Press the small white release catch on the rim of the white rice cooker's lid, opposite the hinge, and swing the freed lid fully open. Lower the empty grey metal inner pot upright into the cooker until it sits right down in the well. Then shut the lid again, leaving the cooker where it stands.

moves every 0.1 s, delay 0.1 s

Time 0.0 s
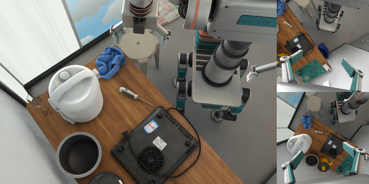C568 R502680365500600500599500489144e490639445 L607682330500600500599500489144e688636348

hold
R500503500e504499501 L500503500
R500510499e510500502 L500510499e500510497
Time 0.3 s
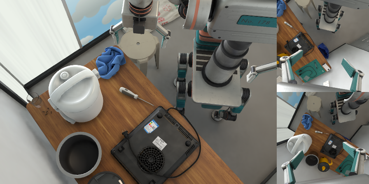C568 R502680365500600500599500489144e490639445 L607682330500600500599500489144e688636348

R500519498501500500500e516504502 L500520498501500500500e500519494
R500528497e518510502 L500529497e501527490
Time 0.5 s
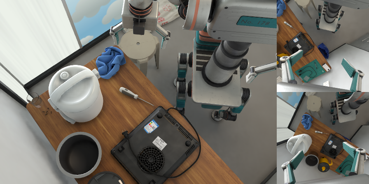C568 R502683365500600500599500489144e493639445 L607685330500600500599500489144e688639347

R500534496501500500500e517515501 L500536497e502532487
R500534498e515518501 L500535497501500500500e502532486
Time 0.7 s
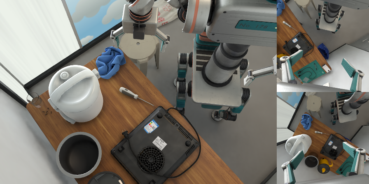C568 R502688364500600501599500489144e495642445 L607691329500600501599500489144e688644344

R500531499e514519501 L500531499e502530487
R500527500e514519501 L500527500e501528488
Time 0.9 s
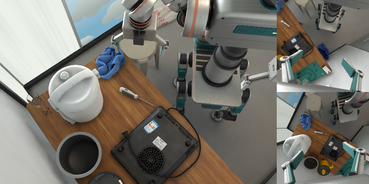C568 R502694364500600501599500489144e498645445 L607697328500600501599500489144e688649342

R500525500e516519501 L500525500e501527487
R500524501e518518502 L500524501e501526488
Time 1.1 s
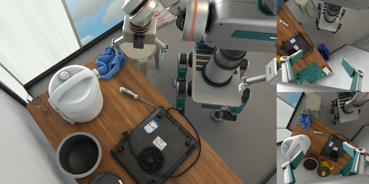C568 R502699364500600501599500489144e500649446 L607701329500600501599500489144e689654340

R500519502e519519503 L500519502499500500500e501523490
R500511504499500500500e515517505 L500510504e501515495
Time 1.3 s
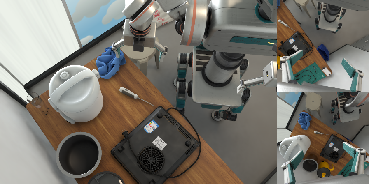C568 R502702364500600501599500489144e502650446 L607704329500600501599500489144e689657339

R501503504 L500502504e500507499
L500498503499500500500
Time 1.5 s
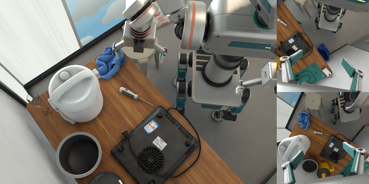C568 R502703364500600500599500489144e506655447 L607706329500600500599500489144e689660338

hold
hold
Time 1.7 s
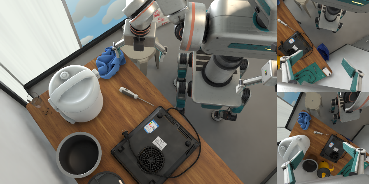C568 R502703365500600500599500489144e506655448 L607705330500600499599500489144e689660338

hold
hold
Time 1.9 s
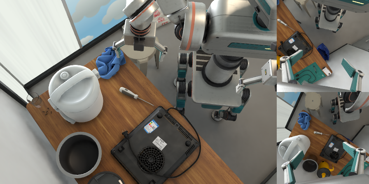C568 R502703365500600500599500489144e506655447 L607705330500600500599500489144e689660338

R492506500503495503493e493502494
R484512500506489506483e486504488
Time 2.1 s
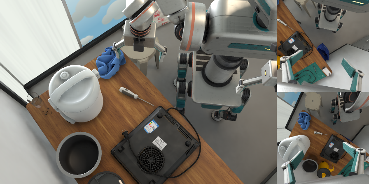C568 R501703365499600501600501490143e505655447 L607705330500600500599500489144e689660338

R475521499510482510500e480506481
R470526498513477513488e478508477
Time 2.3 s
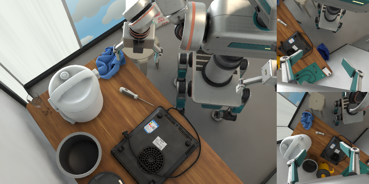C568 R497707365494600506600506500127e502656444 L607705330500600500599500489144e689660338

R467528499515474514500e479509476
R465528499515473515489e480510477
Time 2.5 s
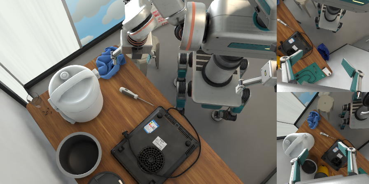C568 R492711365485598512598513516116e498657440 L607706330500600500599500489144e689660338

R464528499515473515500e480510479
R464528498515473515489e481511482
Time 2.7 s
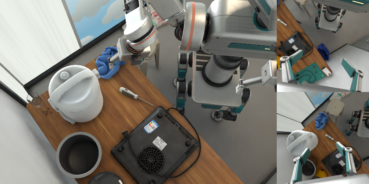C568 R487715365477596517594518528105e496658438 L607706330500600500599500489144e689660338

R465528498515473515500e487507484
R465528499515473516489e490507487
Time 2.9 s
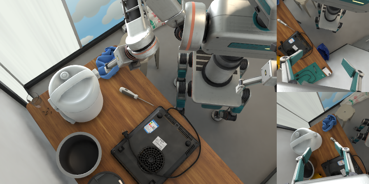C568 R479721365463590521584523549094e492661434 L607705330500600500599500489144e689660338

R465529499515473516500e493505491
R466530501514475515500
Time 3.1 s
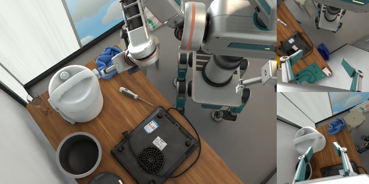C568 R473726364451584522573525564083e490662432 L607706330500600500599500489144e689660338

R466533503510482510500
R467535505506490506500
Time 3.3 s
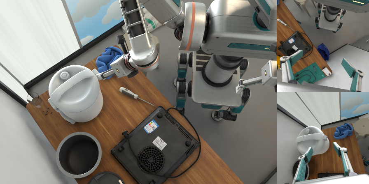C568 R469730365444580522564525572083e490662432 L607706330500600500599500489144e689660338

R470533505
R476528505
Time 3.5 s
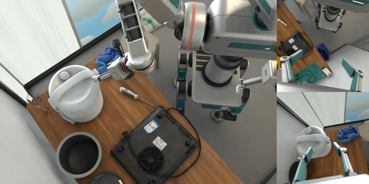C568 R462738366440577522559524577083e487666432 L607706330500600500599500489144e689660338

R486517504
hold
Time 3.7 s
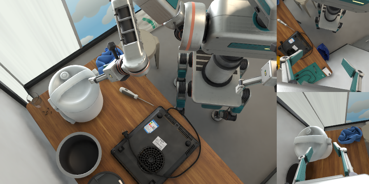C568 R459741367440577522559524577083e485668432 L607706330500600500599500489144e689660338

hold
R500501500500499500500
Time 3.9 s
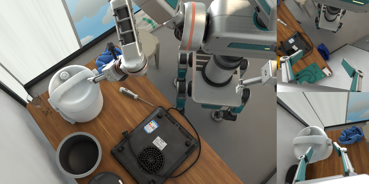C568 R458742367440577522559525577083e485668433 L607705330500600500599500489144e689660338

hold
hold
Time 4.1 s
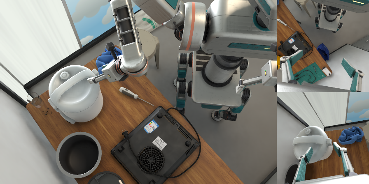C568 R458742367440577521559525577083e485668433 L607706330500600500599500489144e689660338

R495506502
R490512504
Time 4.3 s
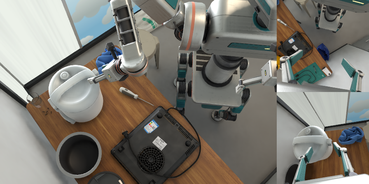C568 R458742367440577521558525577083e484668433 L607706330500600500599500489144e689660338

R487517505
R486517505
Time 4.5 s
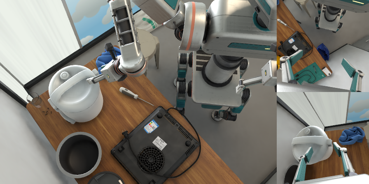C568 R456745368440577521558524577083e483670434 L607706330500600500599500489144e689660338

R488516504
R490514504
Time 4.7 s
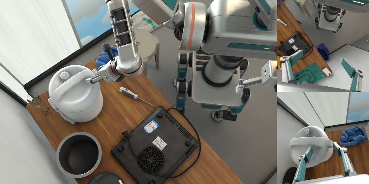C568 R454748369440577521558524577083e482672434 L607706330500600500599500489144e689660338

R492510503
hold
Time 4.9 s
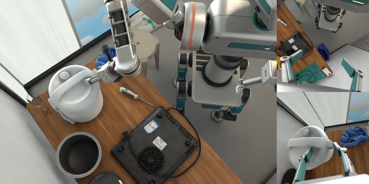C568 R452750369440577521558524577083e481673435 L607706330500600500599500489144e689660338

hold
hold
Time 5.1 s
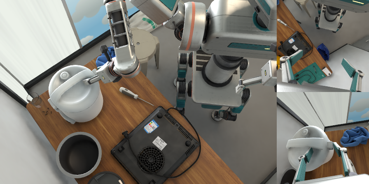C568 R452750369440577521558525577083e481673435 L607706330500600500599500489144e689660338

R500500500500500500473
hold
hold
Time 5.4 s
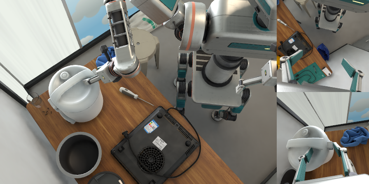C568 R451750369440577521558525577080e481673435 L607706330500600500599500489144e689660338

hold
hold
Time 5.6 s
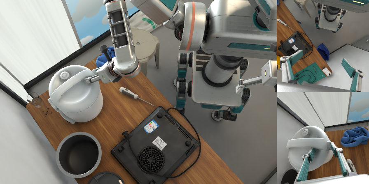C568 R451750369440577521559524577062e481673435 L607706330500600500599500489144e689660338

hold
R499497500501499498500
R499492499503499496500
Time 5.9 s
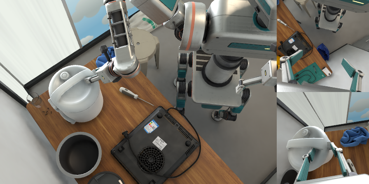C568 R451750369440577522559524577062e481673435 L607706330500600500599500489144e689660338

R498488499504499495500
R498488498504499495504
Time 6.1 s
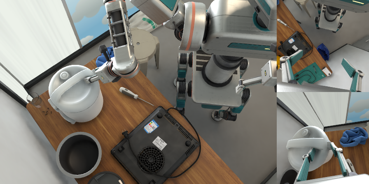C568 R451748369443579523559520578062e482672434 L607706330500600500599500489144e689660338

R498491499
R499495499502499498520
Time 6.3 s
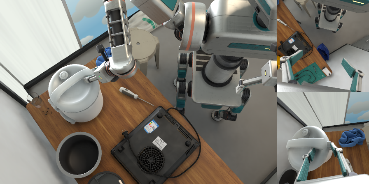C568 R451747369445580525560517578062e483671433 L607706330500600500599500489144e689660338

hold
hold
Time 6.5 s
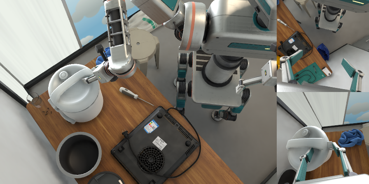C568 R451746369445580525560516579082e483671433 L607706330500600500599500489144e689660338

hold
hold
hold
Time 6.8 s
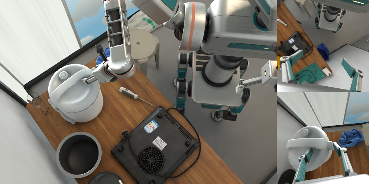C568 R451746369445580525559516579082e483670433 L607706330500600500599500489144e689660338

R508489497
R515480494500499500496
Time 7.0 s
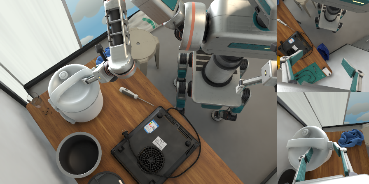C568 R451746369445580525559516579082e483670433 L607706330500600500599500489144e689660338

R517476496501492499500
R514481500502482497491
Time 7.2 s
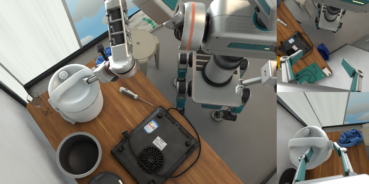C568 R454742368445580525559516579079e485668433 L607706330500600500599500489144e689660338

R507491507503473496500
R503497511504468495496
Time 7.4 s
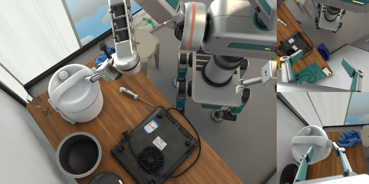C568 R456739368444580519549514586073e487668439 L607706330500600500599500489144e689660338

R501501513505465495500
R501502513505464495495
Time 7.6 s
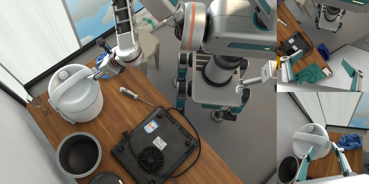C568 R456739370443582510532511594069e488670448 L607706330500600500599500489144e689660338

R500502513505464495500e510527554
R500502514505464494495e506537553
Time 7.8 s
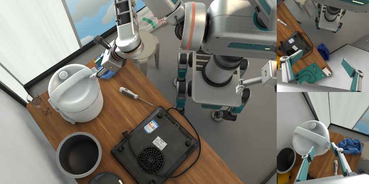C568 R456739372444583500511507599064e491674458 L607706330500600500599500489144e689660338

R500502514505464494500e506541549
R501502514505463495495e505545543
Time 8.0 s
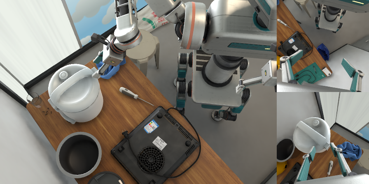C568 R456739374448585491490504599059e492681467 L607706330500600500599500489144e689660338

R501502513505464495500e506541537
R501502513505465495500e503542529
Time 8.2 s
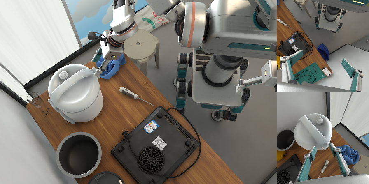C568 R457740377454587483468502595054e493689474 L607706330500600500599500489144e689660338

R500502511505470496500e503532521
R500502508504477497500
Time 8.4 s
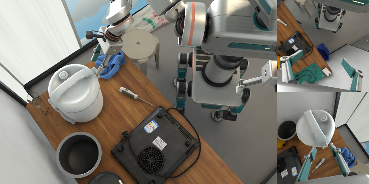C568 R457740379461589476450501586054e493696478 L607706330500600500599500489144e689660338

R500501505502486498500
R501500503501493499497
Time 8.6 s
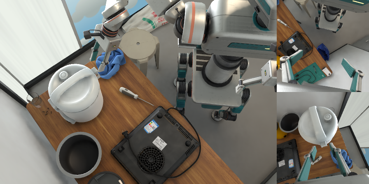C568 R457740380466590473439500579054e494698480 L607706330500600500599500489144e689660338

hold
R500500500
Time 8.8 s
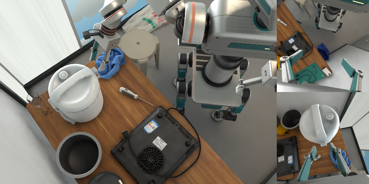C568 R457740381467590472436501577051e494698480 L607706330500600500599500489144e689660338

hold
hold
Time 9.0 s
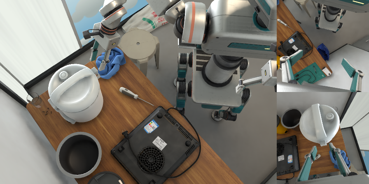C568 R457740381468590472436500577051e494698480 L607706330500600500599500489144e689660338

hold
hold
R496510498
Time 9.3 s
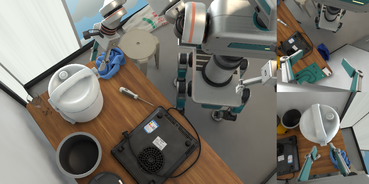C568 R457740381467590472436500577051e494698480 L607706330500600500599500489144e689660338

R492519495
R490525493
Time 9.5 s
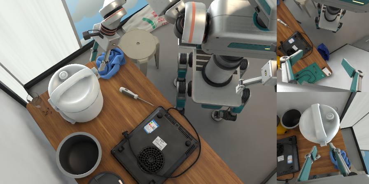C568 R456743380467590472436500577051e494699480 L607706330500600500599500489144e689660338

R492523493
R495516495
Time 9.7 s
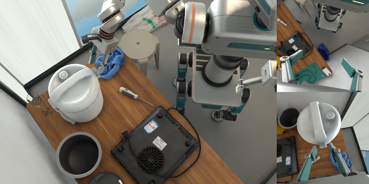C568 R454747379468591473436500577051e492700479 L607706330500600500599500489144e689660338

R497508497
hold
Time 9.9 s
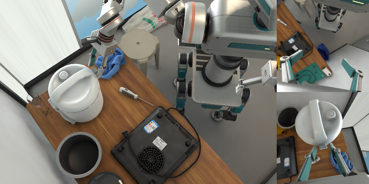C568 R453749378468590472436500577051e491700478 L607706330500600500599500489144e689660338

R499501500
hold
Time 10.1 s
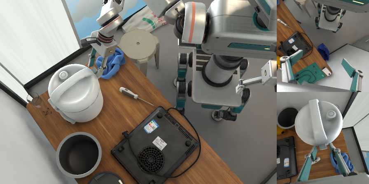C568 R453749378468590472436500577051e491700478 L607706330500600500599500489144e689660338

R500500500500500500472
R500500500
hold
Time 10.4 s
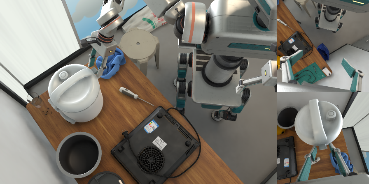C568 R453750378467590472436500577051e491700478 L607706330500600500599500489144e689660338

hold
hold
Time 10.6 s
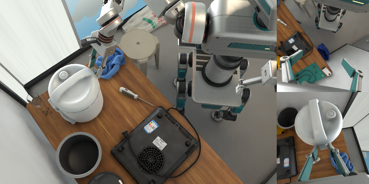C568 R453750378468590472436500577027e491700478 L607706330500600500599500489144e689660338

hold
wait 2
R499487499500500501500
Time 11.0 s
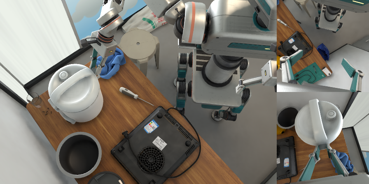C568 R453750378468590472436500577027e491700478 L607706330500600500599500489144e689660338

R496473497
R492457493499500502500e496486490
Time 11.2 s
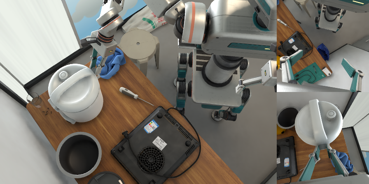C568 R453748378468591473436500577028e491700478 L607706330500600500599500489144e689660338

R488447490e495483486
R483442486498500503500e493480481
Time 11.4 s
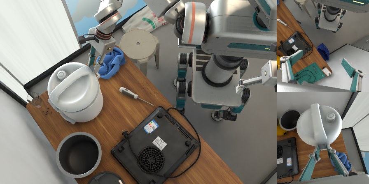C568 R452738377467590473436500577028e490696475 L607705330500600500599500489144e689660338

R478441482497500503500
R474443477
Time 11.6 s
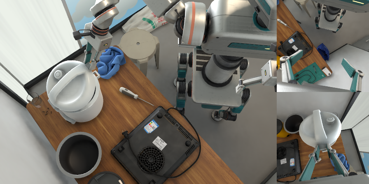C568 R448728374466590472436500577028e489692471 L607706330500600500599500489144e689660338

R470446474497500503500
R466451471497500503500
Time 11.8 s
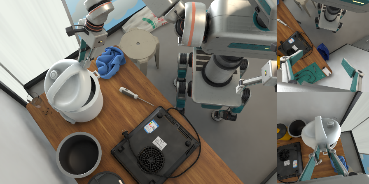C568 R444718370466589471436500576028e487687466 L607705330500600499599500489144e689660338

R463456468
R460461466497500503500
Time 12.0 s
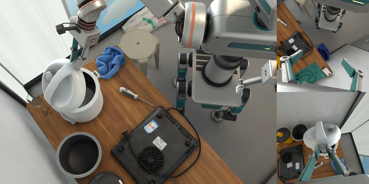C568 R438711365465589471436500576028e485682459 L607706330500600500599500489144e689660338

R458465464497500504500
R455471462
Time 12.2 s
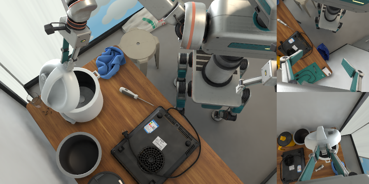C568 R433706361465589470435500576028e484680455 L607706330500600500599500489144e689660338

R453476460497500504500
R451483458 L500500500
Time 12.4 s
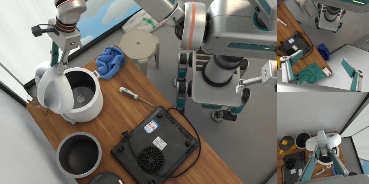C568 R423700353464588469435500576028e482675442 L607706330500600499599500489144e689660338

R450488458497501504500
R451495459497501504500
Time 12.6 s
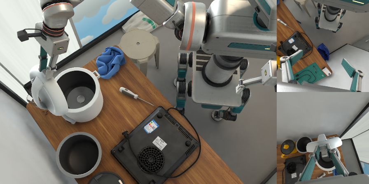C568 R415697346463587468435500576028e480674432 L607706330500600499599500489144e689660338

R453500461
R461503468497500503500
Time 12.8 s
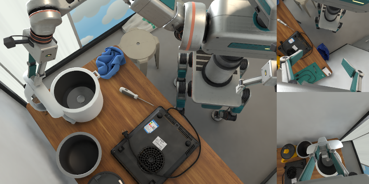C568 R409696341462587468436500577028e480673427 L607706330500600499599500489144e689660338

R470505476
R480504485
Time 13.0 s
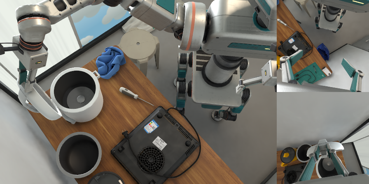C568 R402697334461586467436500576028e478674414 L607706330500600500599500489144e689660338

R489502492499500502524
R494501497
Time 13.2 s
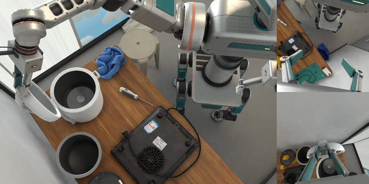C568 R399698333461586466436500576028e478674412 L607706330500600500599500489144e689660338

hold
hold
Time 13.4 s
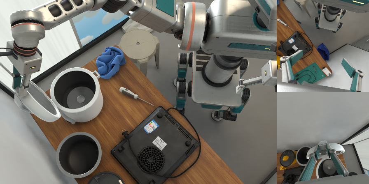C568 R399698332460585466436500576046e478674411 L607706330500600500599500489144e689660338

hold
hold
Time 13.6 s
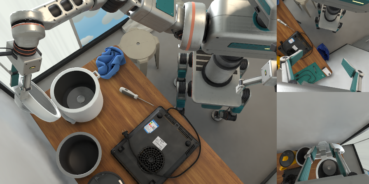C568 R399698332460585466436500576052e478674412 L607706330500600500599500489144e689660338

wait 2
R506488505
R513477508500500500504
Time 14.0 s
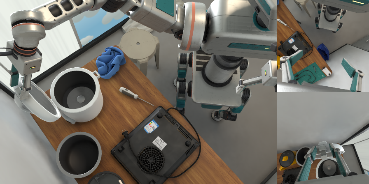C568 R399698332460585466436500576052e478674412 L607706330500600500599500489144e689660338

R524469504
R533473494500500500510e511485505
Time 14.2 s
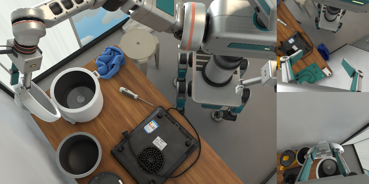C568 R401693334459585466436500576052e480671413 L607706330500600500599500489144e689660338

R538488477e508490499
R539505463500500500506
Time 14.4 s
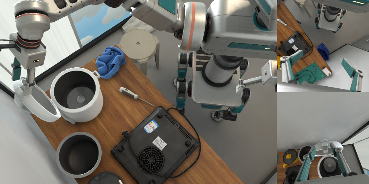C568 R407688333459585466436500577062e482669414 L608705330500600500599500489144e689660338

R540515455
R540519452500500500507
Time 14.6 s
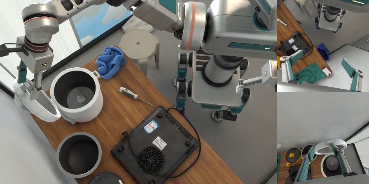C568 R414690326459585466436499577068e482668412 L607706330500600500599500489144e689660338

R539522453
R536527453500500499506
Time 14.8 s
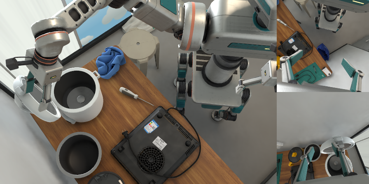C568 R420693317459585467436499577075e483668408 L607706330500600500599500489144e689660338

R531534455
R526541458500500498506
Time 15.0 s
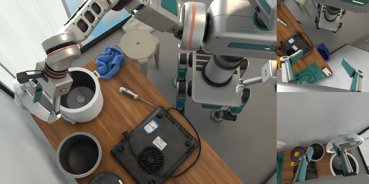C568 R426698309459585467436499577081e484668404 L607706330500600500599500489144e689660338

R520548463502499496500
R515554468503499495505
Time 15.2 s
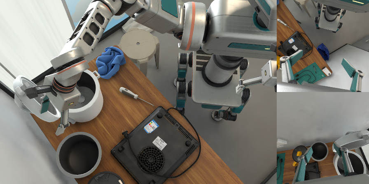C568 R431705302460586468436499577088e484669399 L607706330500600500599500489144e689660338

R508559473504499494500
R503562477504500494504
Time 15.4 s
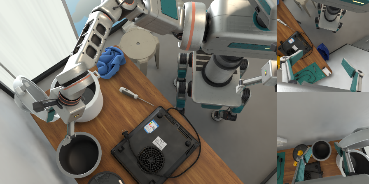C568 R433714296462588470436499577093e483672394 L607706330500600500599500489144e689660338

R499563481504500494500e490526475
R497563483504500494505
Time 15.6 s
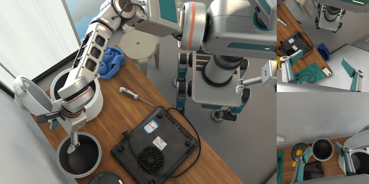C568 R433722293465589471436499577097e483673392 L607706330500600500599500489144e689660338

R496563484504500494500
R496564485504500495500
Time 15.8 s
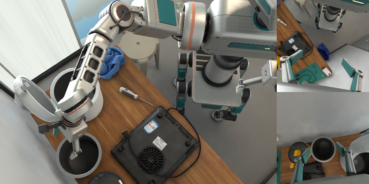C568 R433736290469592475436500577102e481680384 L607705330500600500599500489144e689660338

R497564488503500496500
R498561491502499497500
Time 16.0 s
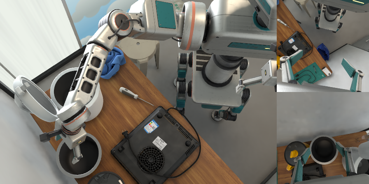C568 R432747287472593477436499577102e480685380 L607706330500600500599500489144e689660338

R499553495
R499542497500499499503
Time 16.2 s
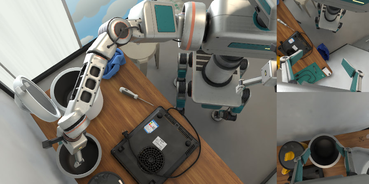C568 R432757286474594479436499577102e479689378 L607706330500600500599500489144e689660338

R500526499499500500500
hold
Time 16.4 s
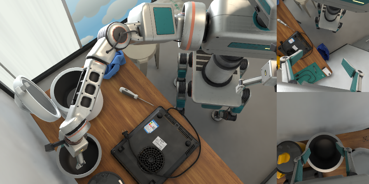C568 R432764285474594479436500577102e478691377 L607706330500600500599500489144e689660338

hold
hold
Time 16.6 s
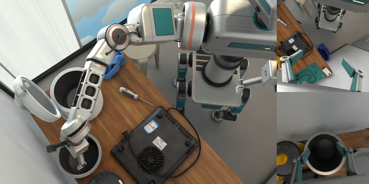C568 R432766285474594478436500577105e478692378 L607706330500600500599500489144e689660338

hold
hold
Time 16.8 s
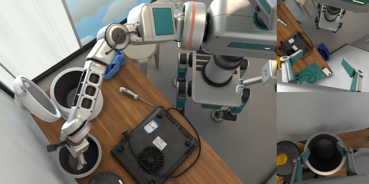C568 R432766285474594478436500577105e478692378 L607706330500600500599500489144e689660338

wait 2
R501511500
R501525500e495512499
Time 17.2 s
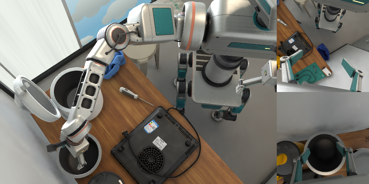C568 R432766285474594478436500577105e478692378 L607706330500600500599500489144e689660338

R501540500e493519497
R501549500
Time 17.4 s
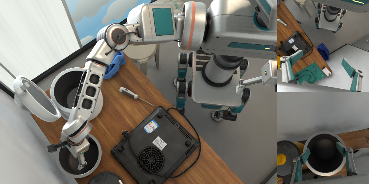C568 R432771285474594478436500577105e477695377 L608706330500600500599500489144e689660338

R501550500
R500547501500500500503
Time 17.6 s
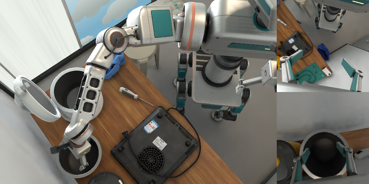C568 R432780285474594478436500577105e476698376 L607706330500600500599500489144e689660338

R500540501
R500533501
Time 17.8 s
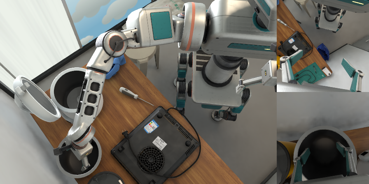C568 R432787285474594478436500577105e475701375 L607705330500600500599500489144e689660338

R500522500
R500512500500500500527
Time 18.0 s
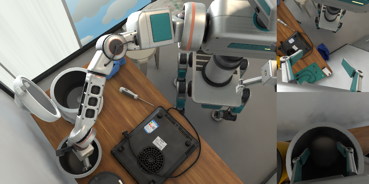C568 R432793285474594479436499577108e475703374 L607706330500600500599500489144e689660338

R500505500
R500503500
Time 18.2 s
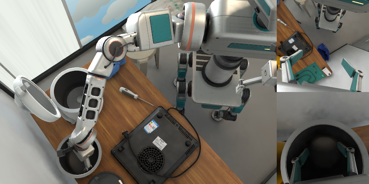C568 R432795285474594479436500577121e475704374 L607706330500600500599500489144e689660338

hold
hold
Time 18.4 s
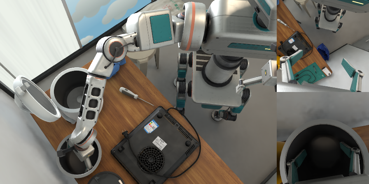C568 R432795285474594479436500577129e475704374 L607706330500600500599500489144e689660338

hold
R501489500
R502474500
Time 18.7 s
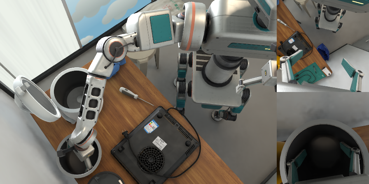C568 R432795285474594479436499577129e475704374 L607706330500600500599500489144e689660338

R502453500
R505440503
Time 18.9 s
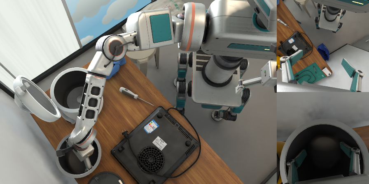C568 R432790285474594479436500577129e475702374 L607706329500600500599500489144e689660338

R509436507e502471519
R514438512500500500500e501470523
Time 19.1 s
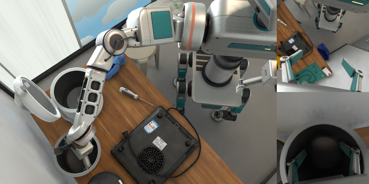C568 R434777286474594478436500577129e476695378 L607705330500600500599500489144e689660338

R521442518e500470530
R528445524e500470534
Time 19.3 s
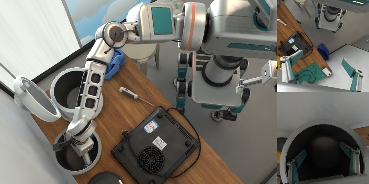C568 R435769288474594478436500577129e476693381 L607706330500600500599500489144e689660338

R534448528e501471536
R536451531e502473537
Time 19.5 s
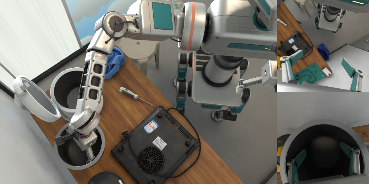C568 R442758293473594477436500577129e476685390 L607705330500600500599500489144e689660338

R536453533
R534455535
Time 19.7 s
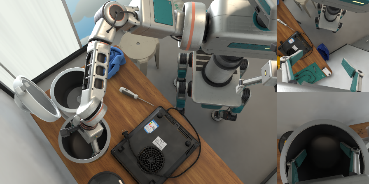C568 R448750298473594477436500577129e476681397 L607706330500600500599500489144e689660338

R525461543
R514470553
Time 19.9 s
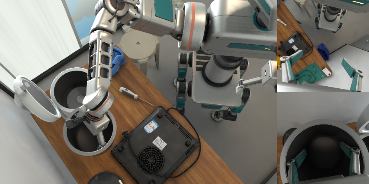C568 R453744303473594477436500577129e477679400 L607706330500600500599500489144e689660338

R498481560
R486490562
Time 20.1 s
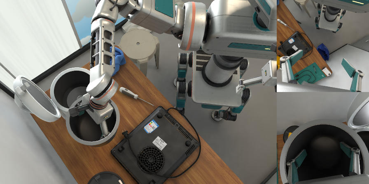C568 R455739312473594477436500577129e477677409 L607706330500600500599500489144e689660338

R473497559
R465501555
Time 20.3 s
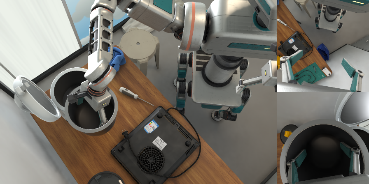C568 R451737325473594477435501576129e475680424 L607706330500600500599500489144e689660338

R458502552
R455503551
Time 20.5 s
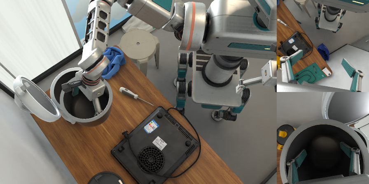C568 R444738334474594477435501576129e474683432 L607706330500600500599500489144e689660338

R455502549
R457502547
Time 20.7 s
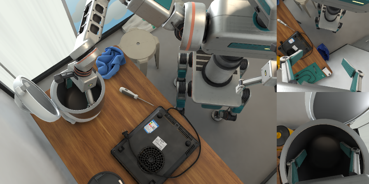C568 R438738340474594477435501576129e475683435 L607706330500600500599500489144e689660338

R464502540
R471501532
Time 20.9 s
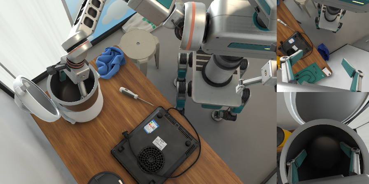C568 R430738350474594477435501576129e476685443 L607706330500600500599500489144e689660338

R483500519
hold
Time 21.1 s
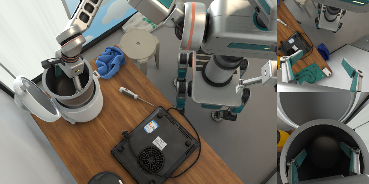C568 R426739354474594477436501576129e477685445 L607706330500600500599500489144e689660338

hold
hold
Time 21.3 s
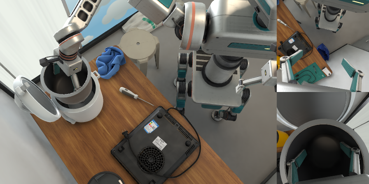C568 R426739355474594478436500577129e477685446 L607706330500600500599500489144e689660338

R500499501
Re498503500
hold
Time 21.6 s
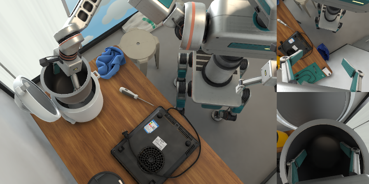C568 R426739355474594478436500577129e477685446 L607706330500600500599500489144e689660338

R500500500
hold
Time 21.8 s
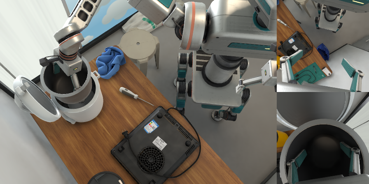C568 R426738355474594478436500577129e477685446 L607706330500600500599500489144e689660338

hold
R500510500
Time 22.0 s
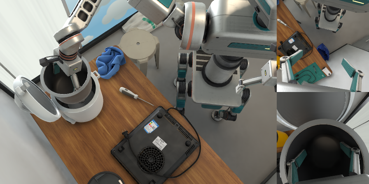C568 R426739355474594478436500577129e477686446 L607706330500600500599500489144e689660338

R500521500
R500533500
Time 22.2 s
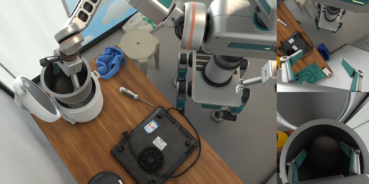C568 R426742355474594478436500577129e476687446 L607706330500600500599500489144e689660338

R500540500
R500545500
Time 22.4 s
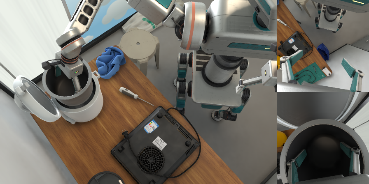C568 R425748355474594478436500577129e475689447 L607706330500600500599500489144e689660338

R501547500
R501548500
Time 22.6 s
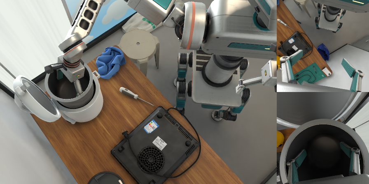C568 R425756355474594478436500577129e474692447 L607706330500600500599500489144e689660338

R501547501
R501543501
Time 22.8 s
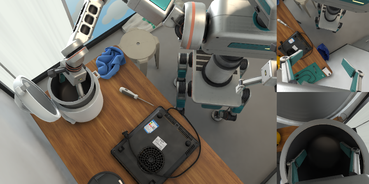C568 R425765355474594478436500577129e473694447 L607706330500600500599500489144e689660338

R501536501
R501527500e495511498
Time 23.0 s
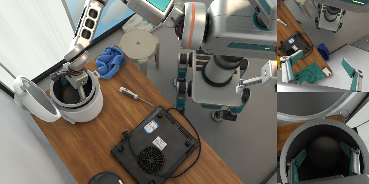C568 R426772355474594478436500577129e473696447 L607706330500600500599500489144e689660338

R500520500
R500512500
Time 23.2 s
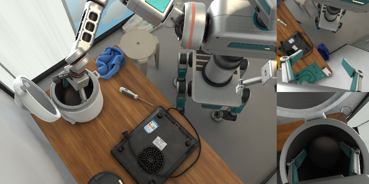C568 R426775355474594478436500577129e472697447 L607706330500600500599500489144e689660338

R500507500
hold
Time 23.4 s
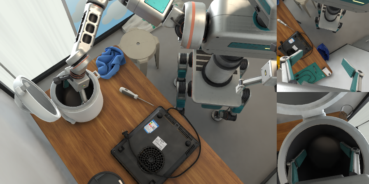C568 R425777355474594478436500577129e471698446 L607706330500600500599500489144e689660338

hold
R500500500500500500490
R500500501500500500490
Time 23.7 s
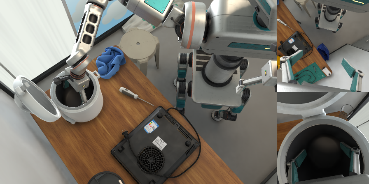C568 R426777355474594478436500577129e471698446 L607706330500600500599500489144e689660338

R500500501500500500490
R500500500500500500485
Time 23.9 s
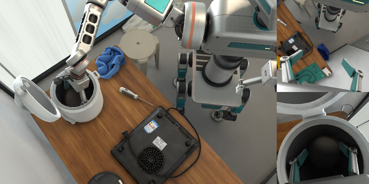C568 R426777355474594478436500577119e471698446 L607706330500600500599500489144e689660338

hold
hold
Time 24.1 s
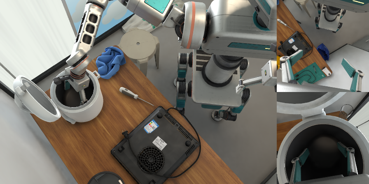C568 R426777355474594478436500577104e471698446 L607706330500600500599500489144e689660338

hold
hold
R500486500
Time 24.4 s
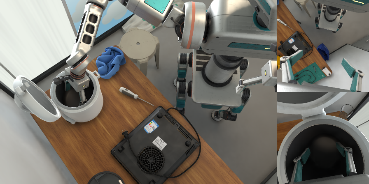C568 R426777355474594478436500577104e471698446 L607706330500600500599500489144e689660338

R500471500500500500495
R500453500
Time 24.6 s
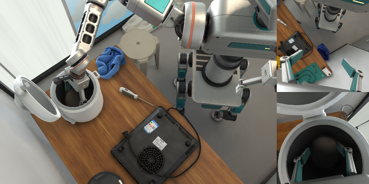C568 R425774355474594478436500577104e472697447 L607706330500600500599500489144e689660338

R500444500500500500492
R499438499
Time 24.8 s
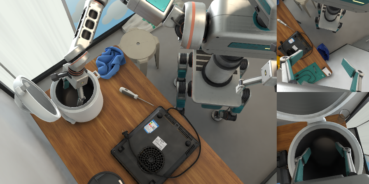C568 R425764355473594478436500577096e473694447 L607706330500600500599500489144e689660338

R499437498500500500492e507483498
R497436497499500501500
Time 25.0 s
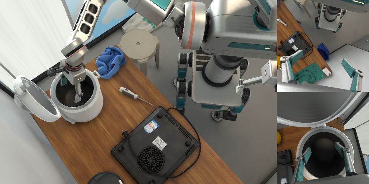C568 R425753354473594478436500577088e475691447 L607706330500600500599500489144e689660338

R495436496497500503491
R493436494496500504500
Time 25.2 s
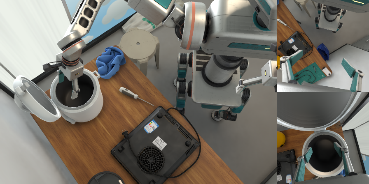C568 R424742354472593477436500577078e476688446 L607706330500600500599500489144e689660338

R493436493495500505492
R492436492495500505500
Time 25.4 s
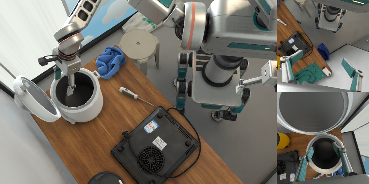C568 R423731353470592475436500577070e477684445 L607706330500600500599500489144e689660338

R491436492496500505492
R491436492496500505500
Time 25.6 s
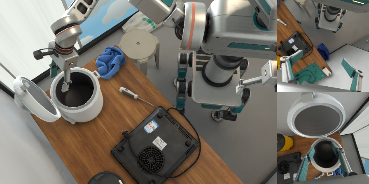C568 R422720352467590473436500577062e479680443 L607706330500600500599500489144e689660338

R490436491495500506490
R485439486495499506500e507482480
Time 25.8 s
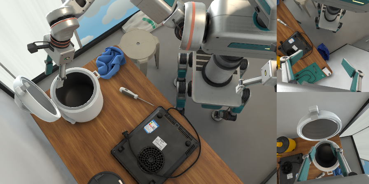C568 R420709350464589471436500577052e481675441 L607706330500600500599500489144e689660338

R479443481495499506500
R471454474496500504500
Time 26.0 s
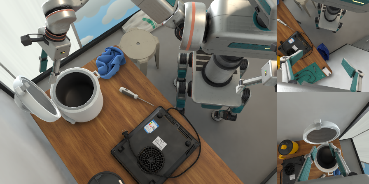C568 R417699347462587468435500576052e482672436 L608706330500600500599500489144e689660338

R465464469
R466477470
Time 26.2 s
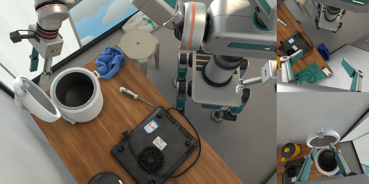C568 R413693344461586467436500576052e482671432 L607706330500600500599500489144e689660338

R470487475
R480495484
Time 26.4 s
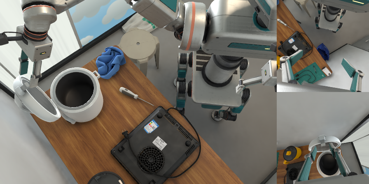C568 R406689338461586467436500577052e483668417 L607706330500600500599500489144e689660338

hold
R496499498
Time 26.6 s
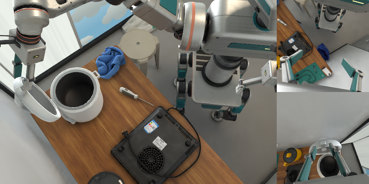C568 R404689336460585466436500577052e483668413 L607706330500600500599500489144e689660338

hold
hold
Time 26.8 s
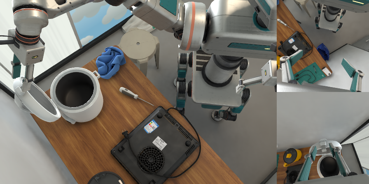C568 R404688336460585466436500577052e482668414 L607705330500600500599500489144e689660338

hold
hold
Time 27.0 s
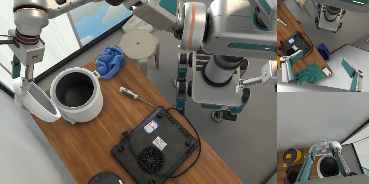C568 R403689336460585466436500577052e482668414 L607706330500600500599500489144e689660338

R496510497
R491519493500499500500
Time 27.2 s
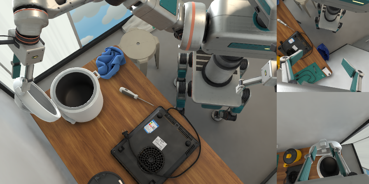C568 R403689336460585466436500577052e482669414 L608706330500600500599500489144e689660338

R488525490
R489523491
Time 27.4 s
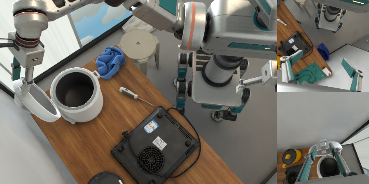C568 R401694334460585466435500576052e481671413 L607706330500600500599500489144e689660338

R493515494
R497508497
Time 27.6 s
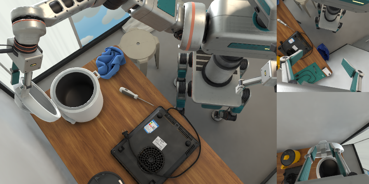C568 R400697333460585466435500576052e479672412 L607706330500600500599500489144e689660338

hold
hold
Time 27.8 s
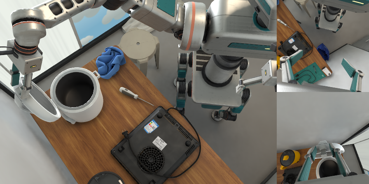C568 R399697333460585466435500576052e479673412 L607705330500600500599500489144e689660338

hold
R500499500500500500472
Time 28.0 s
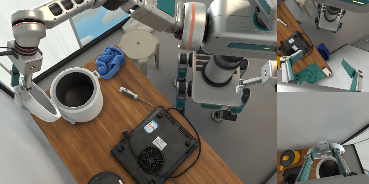C568 R399698332460585466435500576052e479673412 L607706330500600500599500489144e689660338

hold
hold
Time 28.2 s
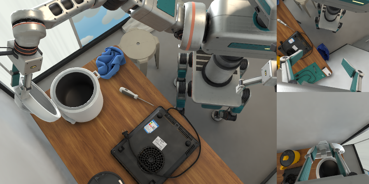C568 R399697333460585466435500576031e479673412 L607706330500600500599500489144e689660338

hold
hold
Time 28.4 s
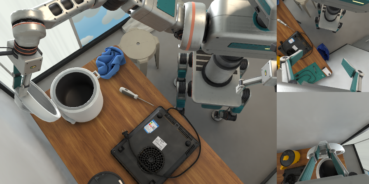C568 R399697332460585466435500576027e479673412 L607706330500600500599500489144e689660338

hold
R509498508
R519497517501500500500
R532497529501500499500
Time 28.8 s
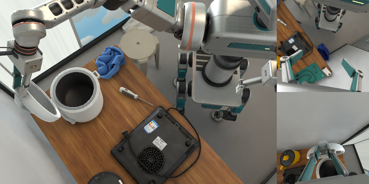C568 R400697333459585466435500576028e480672417 L607706329500600500599500489144e689660338

R541499537502500498500
R546504541502500497500
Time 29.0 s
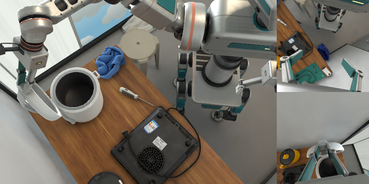C568 R406696338459584466436499576028e481671426 L607706330500600500599500489144e689660338

R547509542503499496500
R547516542e509509553
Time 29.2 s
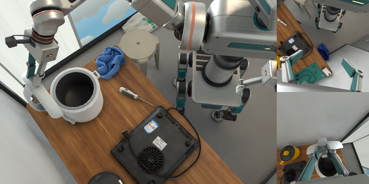C568 R414697345459585466436499577028e483672437 L607706330500600500599500489144e689660338

R546522541503499496500
R545528540503500496500
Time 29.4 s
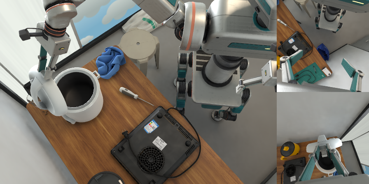C568 R420698350460585467436499576028e484673442 L608706330500600500599500489144e689660338

R543533538503500496500
R540538536503499496500
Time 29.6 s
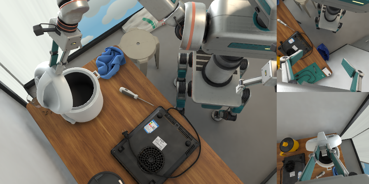C568 R430704359461586468436499577028e487677455 L607706330500600500599500489144e689660338

R537543534503499496500
R534548531503499496500
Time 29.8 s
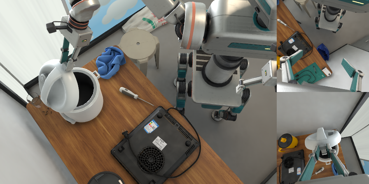C568 R437710365462587468436500576028e489681463 L608706330500600500599500489144e689660338

R530552528503500496500
R526555524503500497500
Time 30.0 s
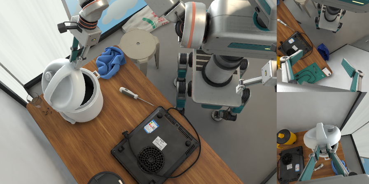C568 R443718370463588469435500576028e492685469 L608706330500600500599500489144e689660338

R522558521503500497500e506524524
R517557516503500497500e503523519
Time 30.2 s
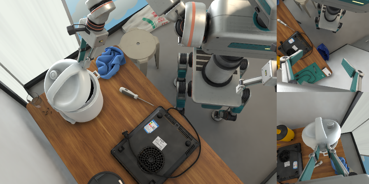C568 R448728374464588470436500576028e493689474 L608706330500600500599500489144e689660338

R513554513
R508545508502500498500
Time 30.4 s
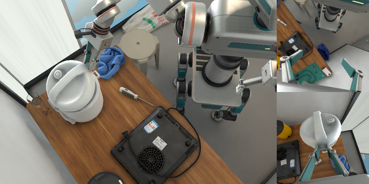C568 R451737377466589471435500576028e494693477 L607705330500600500599500489144e689660338

R504535505502500498500
R501521503
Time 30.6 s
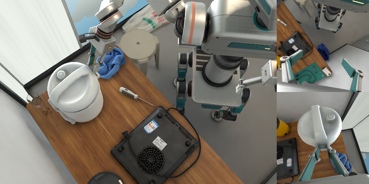C568 R453744378466590471435500576028e494694478 L607706330500600500599500489144e689660338

R500512502501500499528
hold
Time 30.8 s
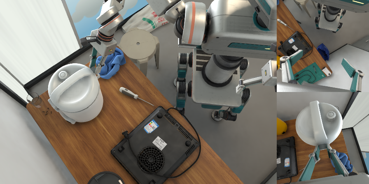C568 R453748378467590472435500576028e494695478 L607706330500600500599500489144e689660338

hold
hold
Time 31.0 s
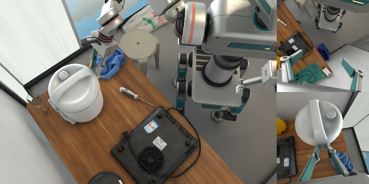C568 R453749378467590472435500576046e494696479 L607706330500600500599500489144e689660338

hold
hold
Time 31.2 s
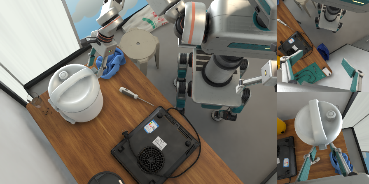C568 R453749378467590472435500576056e494695478 L607706330500600500599500489144e689660338

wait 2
R500488499
R498476498
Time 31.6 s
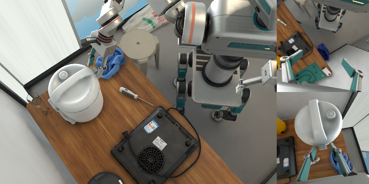C568 R453749378467590472435500576056e494695478 L607706330500600500599500489144e689660338

R491470492
R483473485
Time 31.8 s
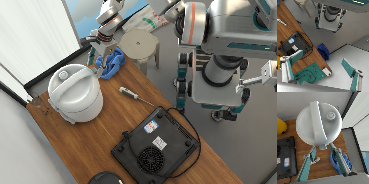C568 R453744378467590472435500576056e494693477 L607706330500600500599500489144e689660338

R478485480
R478496480
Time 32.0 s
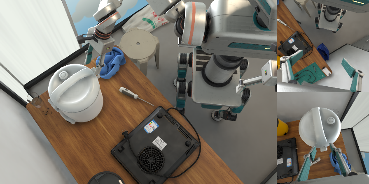C568 R449740375467590473435500576056e491691473 L608706330500600500599500489144e689660338

R484506486e486504486
R491512492e491508493
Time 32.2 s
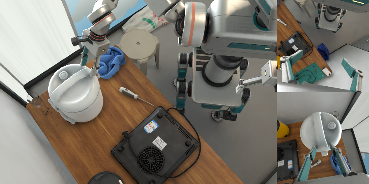C568 R446740372468591473435500576056e488691470 L607706330500600500599500489144e689660338

R496517497
R499517499
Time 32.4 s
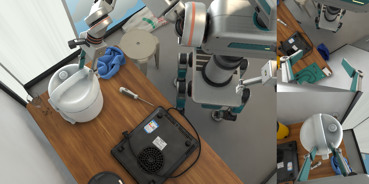C568 R444742371468591473435500576056e487693470 L607706330500600500599500489144e689660338

R500513500
hold
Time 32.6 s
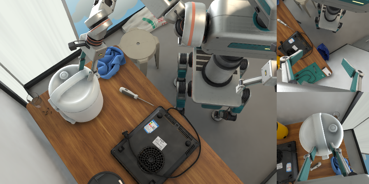C568 R444745371468591473435500576056e487694470 L607706330500600500599500489144e689660338

R500503500
hold
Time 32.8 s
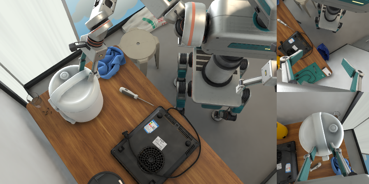C568 R444745371467590472435500576056e487694470 L608705330500600500599500489144e689660338

hold
R500490500501500500503
R500476501501500500531
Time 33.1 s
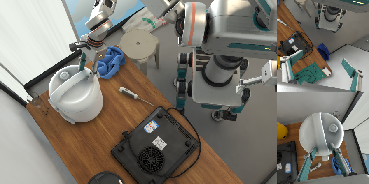C568 R444745371467590472435500576056e487693470 L608706330500600500599500489144e689660338

R504459504
R510449509500500500540
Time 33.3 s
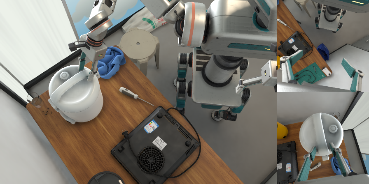C568 R444741371467591473435499576056e488691469 L607706330500600500599500489144e689660338

R515446512500500500540e514483506
R517448514500500500540e509492506
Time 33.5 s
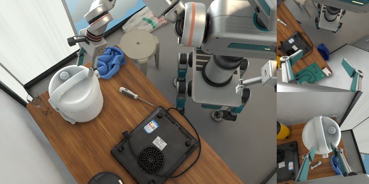C568 R446732373467590473435499576087e491687470 L607705330500600500599500489144e689660338

R516457513500500500540e506497505
R512466511500500500533e503499503
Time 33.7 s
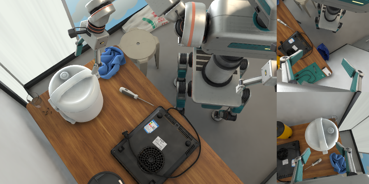C568 R449723375467590473435499576123e492687471 L607706330500600500599500489144e689660338

R508480507e501499501
hold
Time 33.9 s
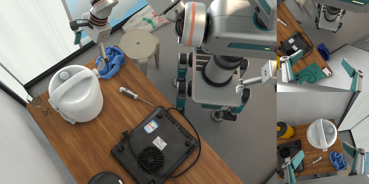C568 R451717377467590473435499576144e492686472 L607706330500600500599500489144e689660338

R501498501
hold
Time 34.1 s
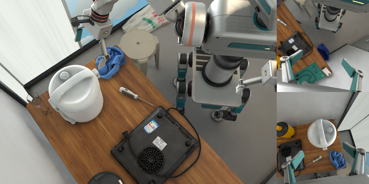C568 R452716377467590473435499576144e492686472 L607706330500600500599500489144e689660338

hold
hold
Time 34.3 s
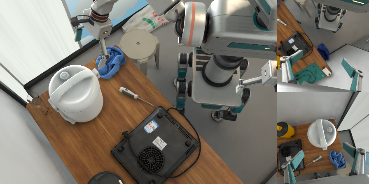C568 R452716377467590473435499576144e492686472 L607706330500600500599500489144e689660338

hold
hold
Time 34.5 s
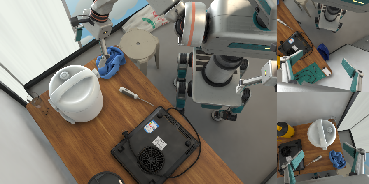C568 R452716377467590473435499576144e492686472 L607706330500600500599500489144e689660338

hold
hold
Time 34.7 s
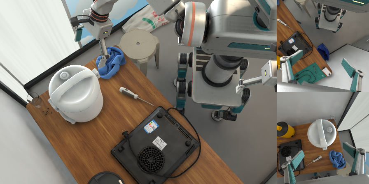C568 R452716377467590473435499576144e492686472 L607706330500600500599500489144e689660338

hold
hold
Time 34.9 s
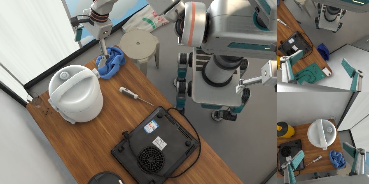C568 R452716377467590473435499576144e492686472 L607706330500600500599500489144e689660338

done
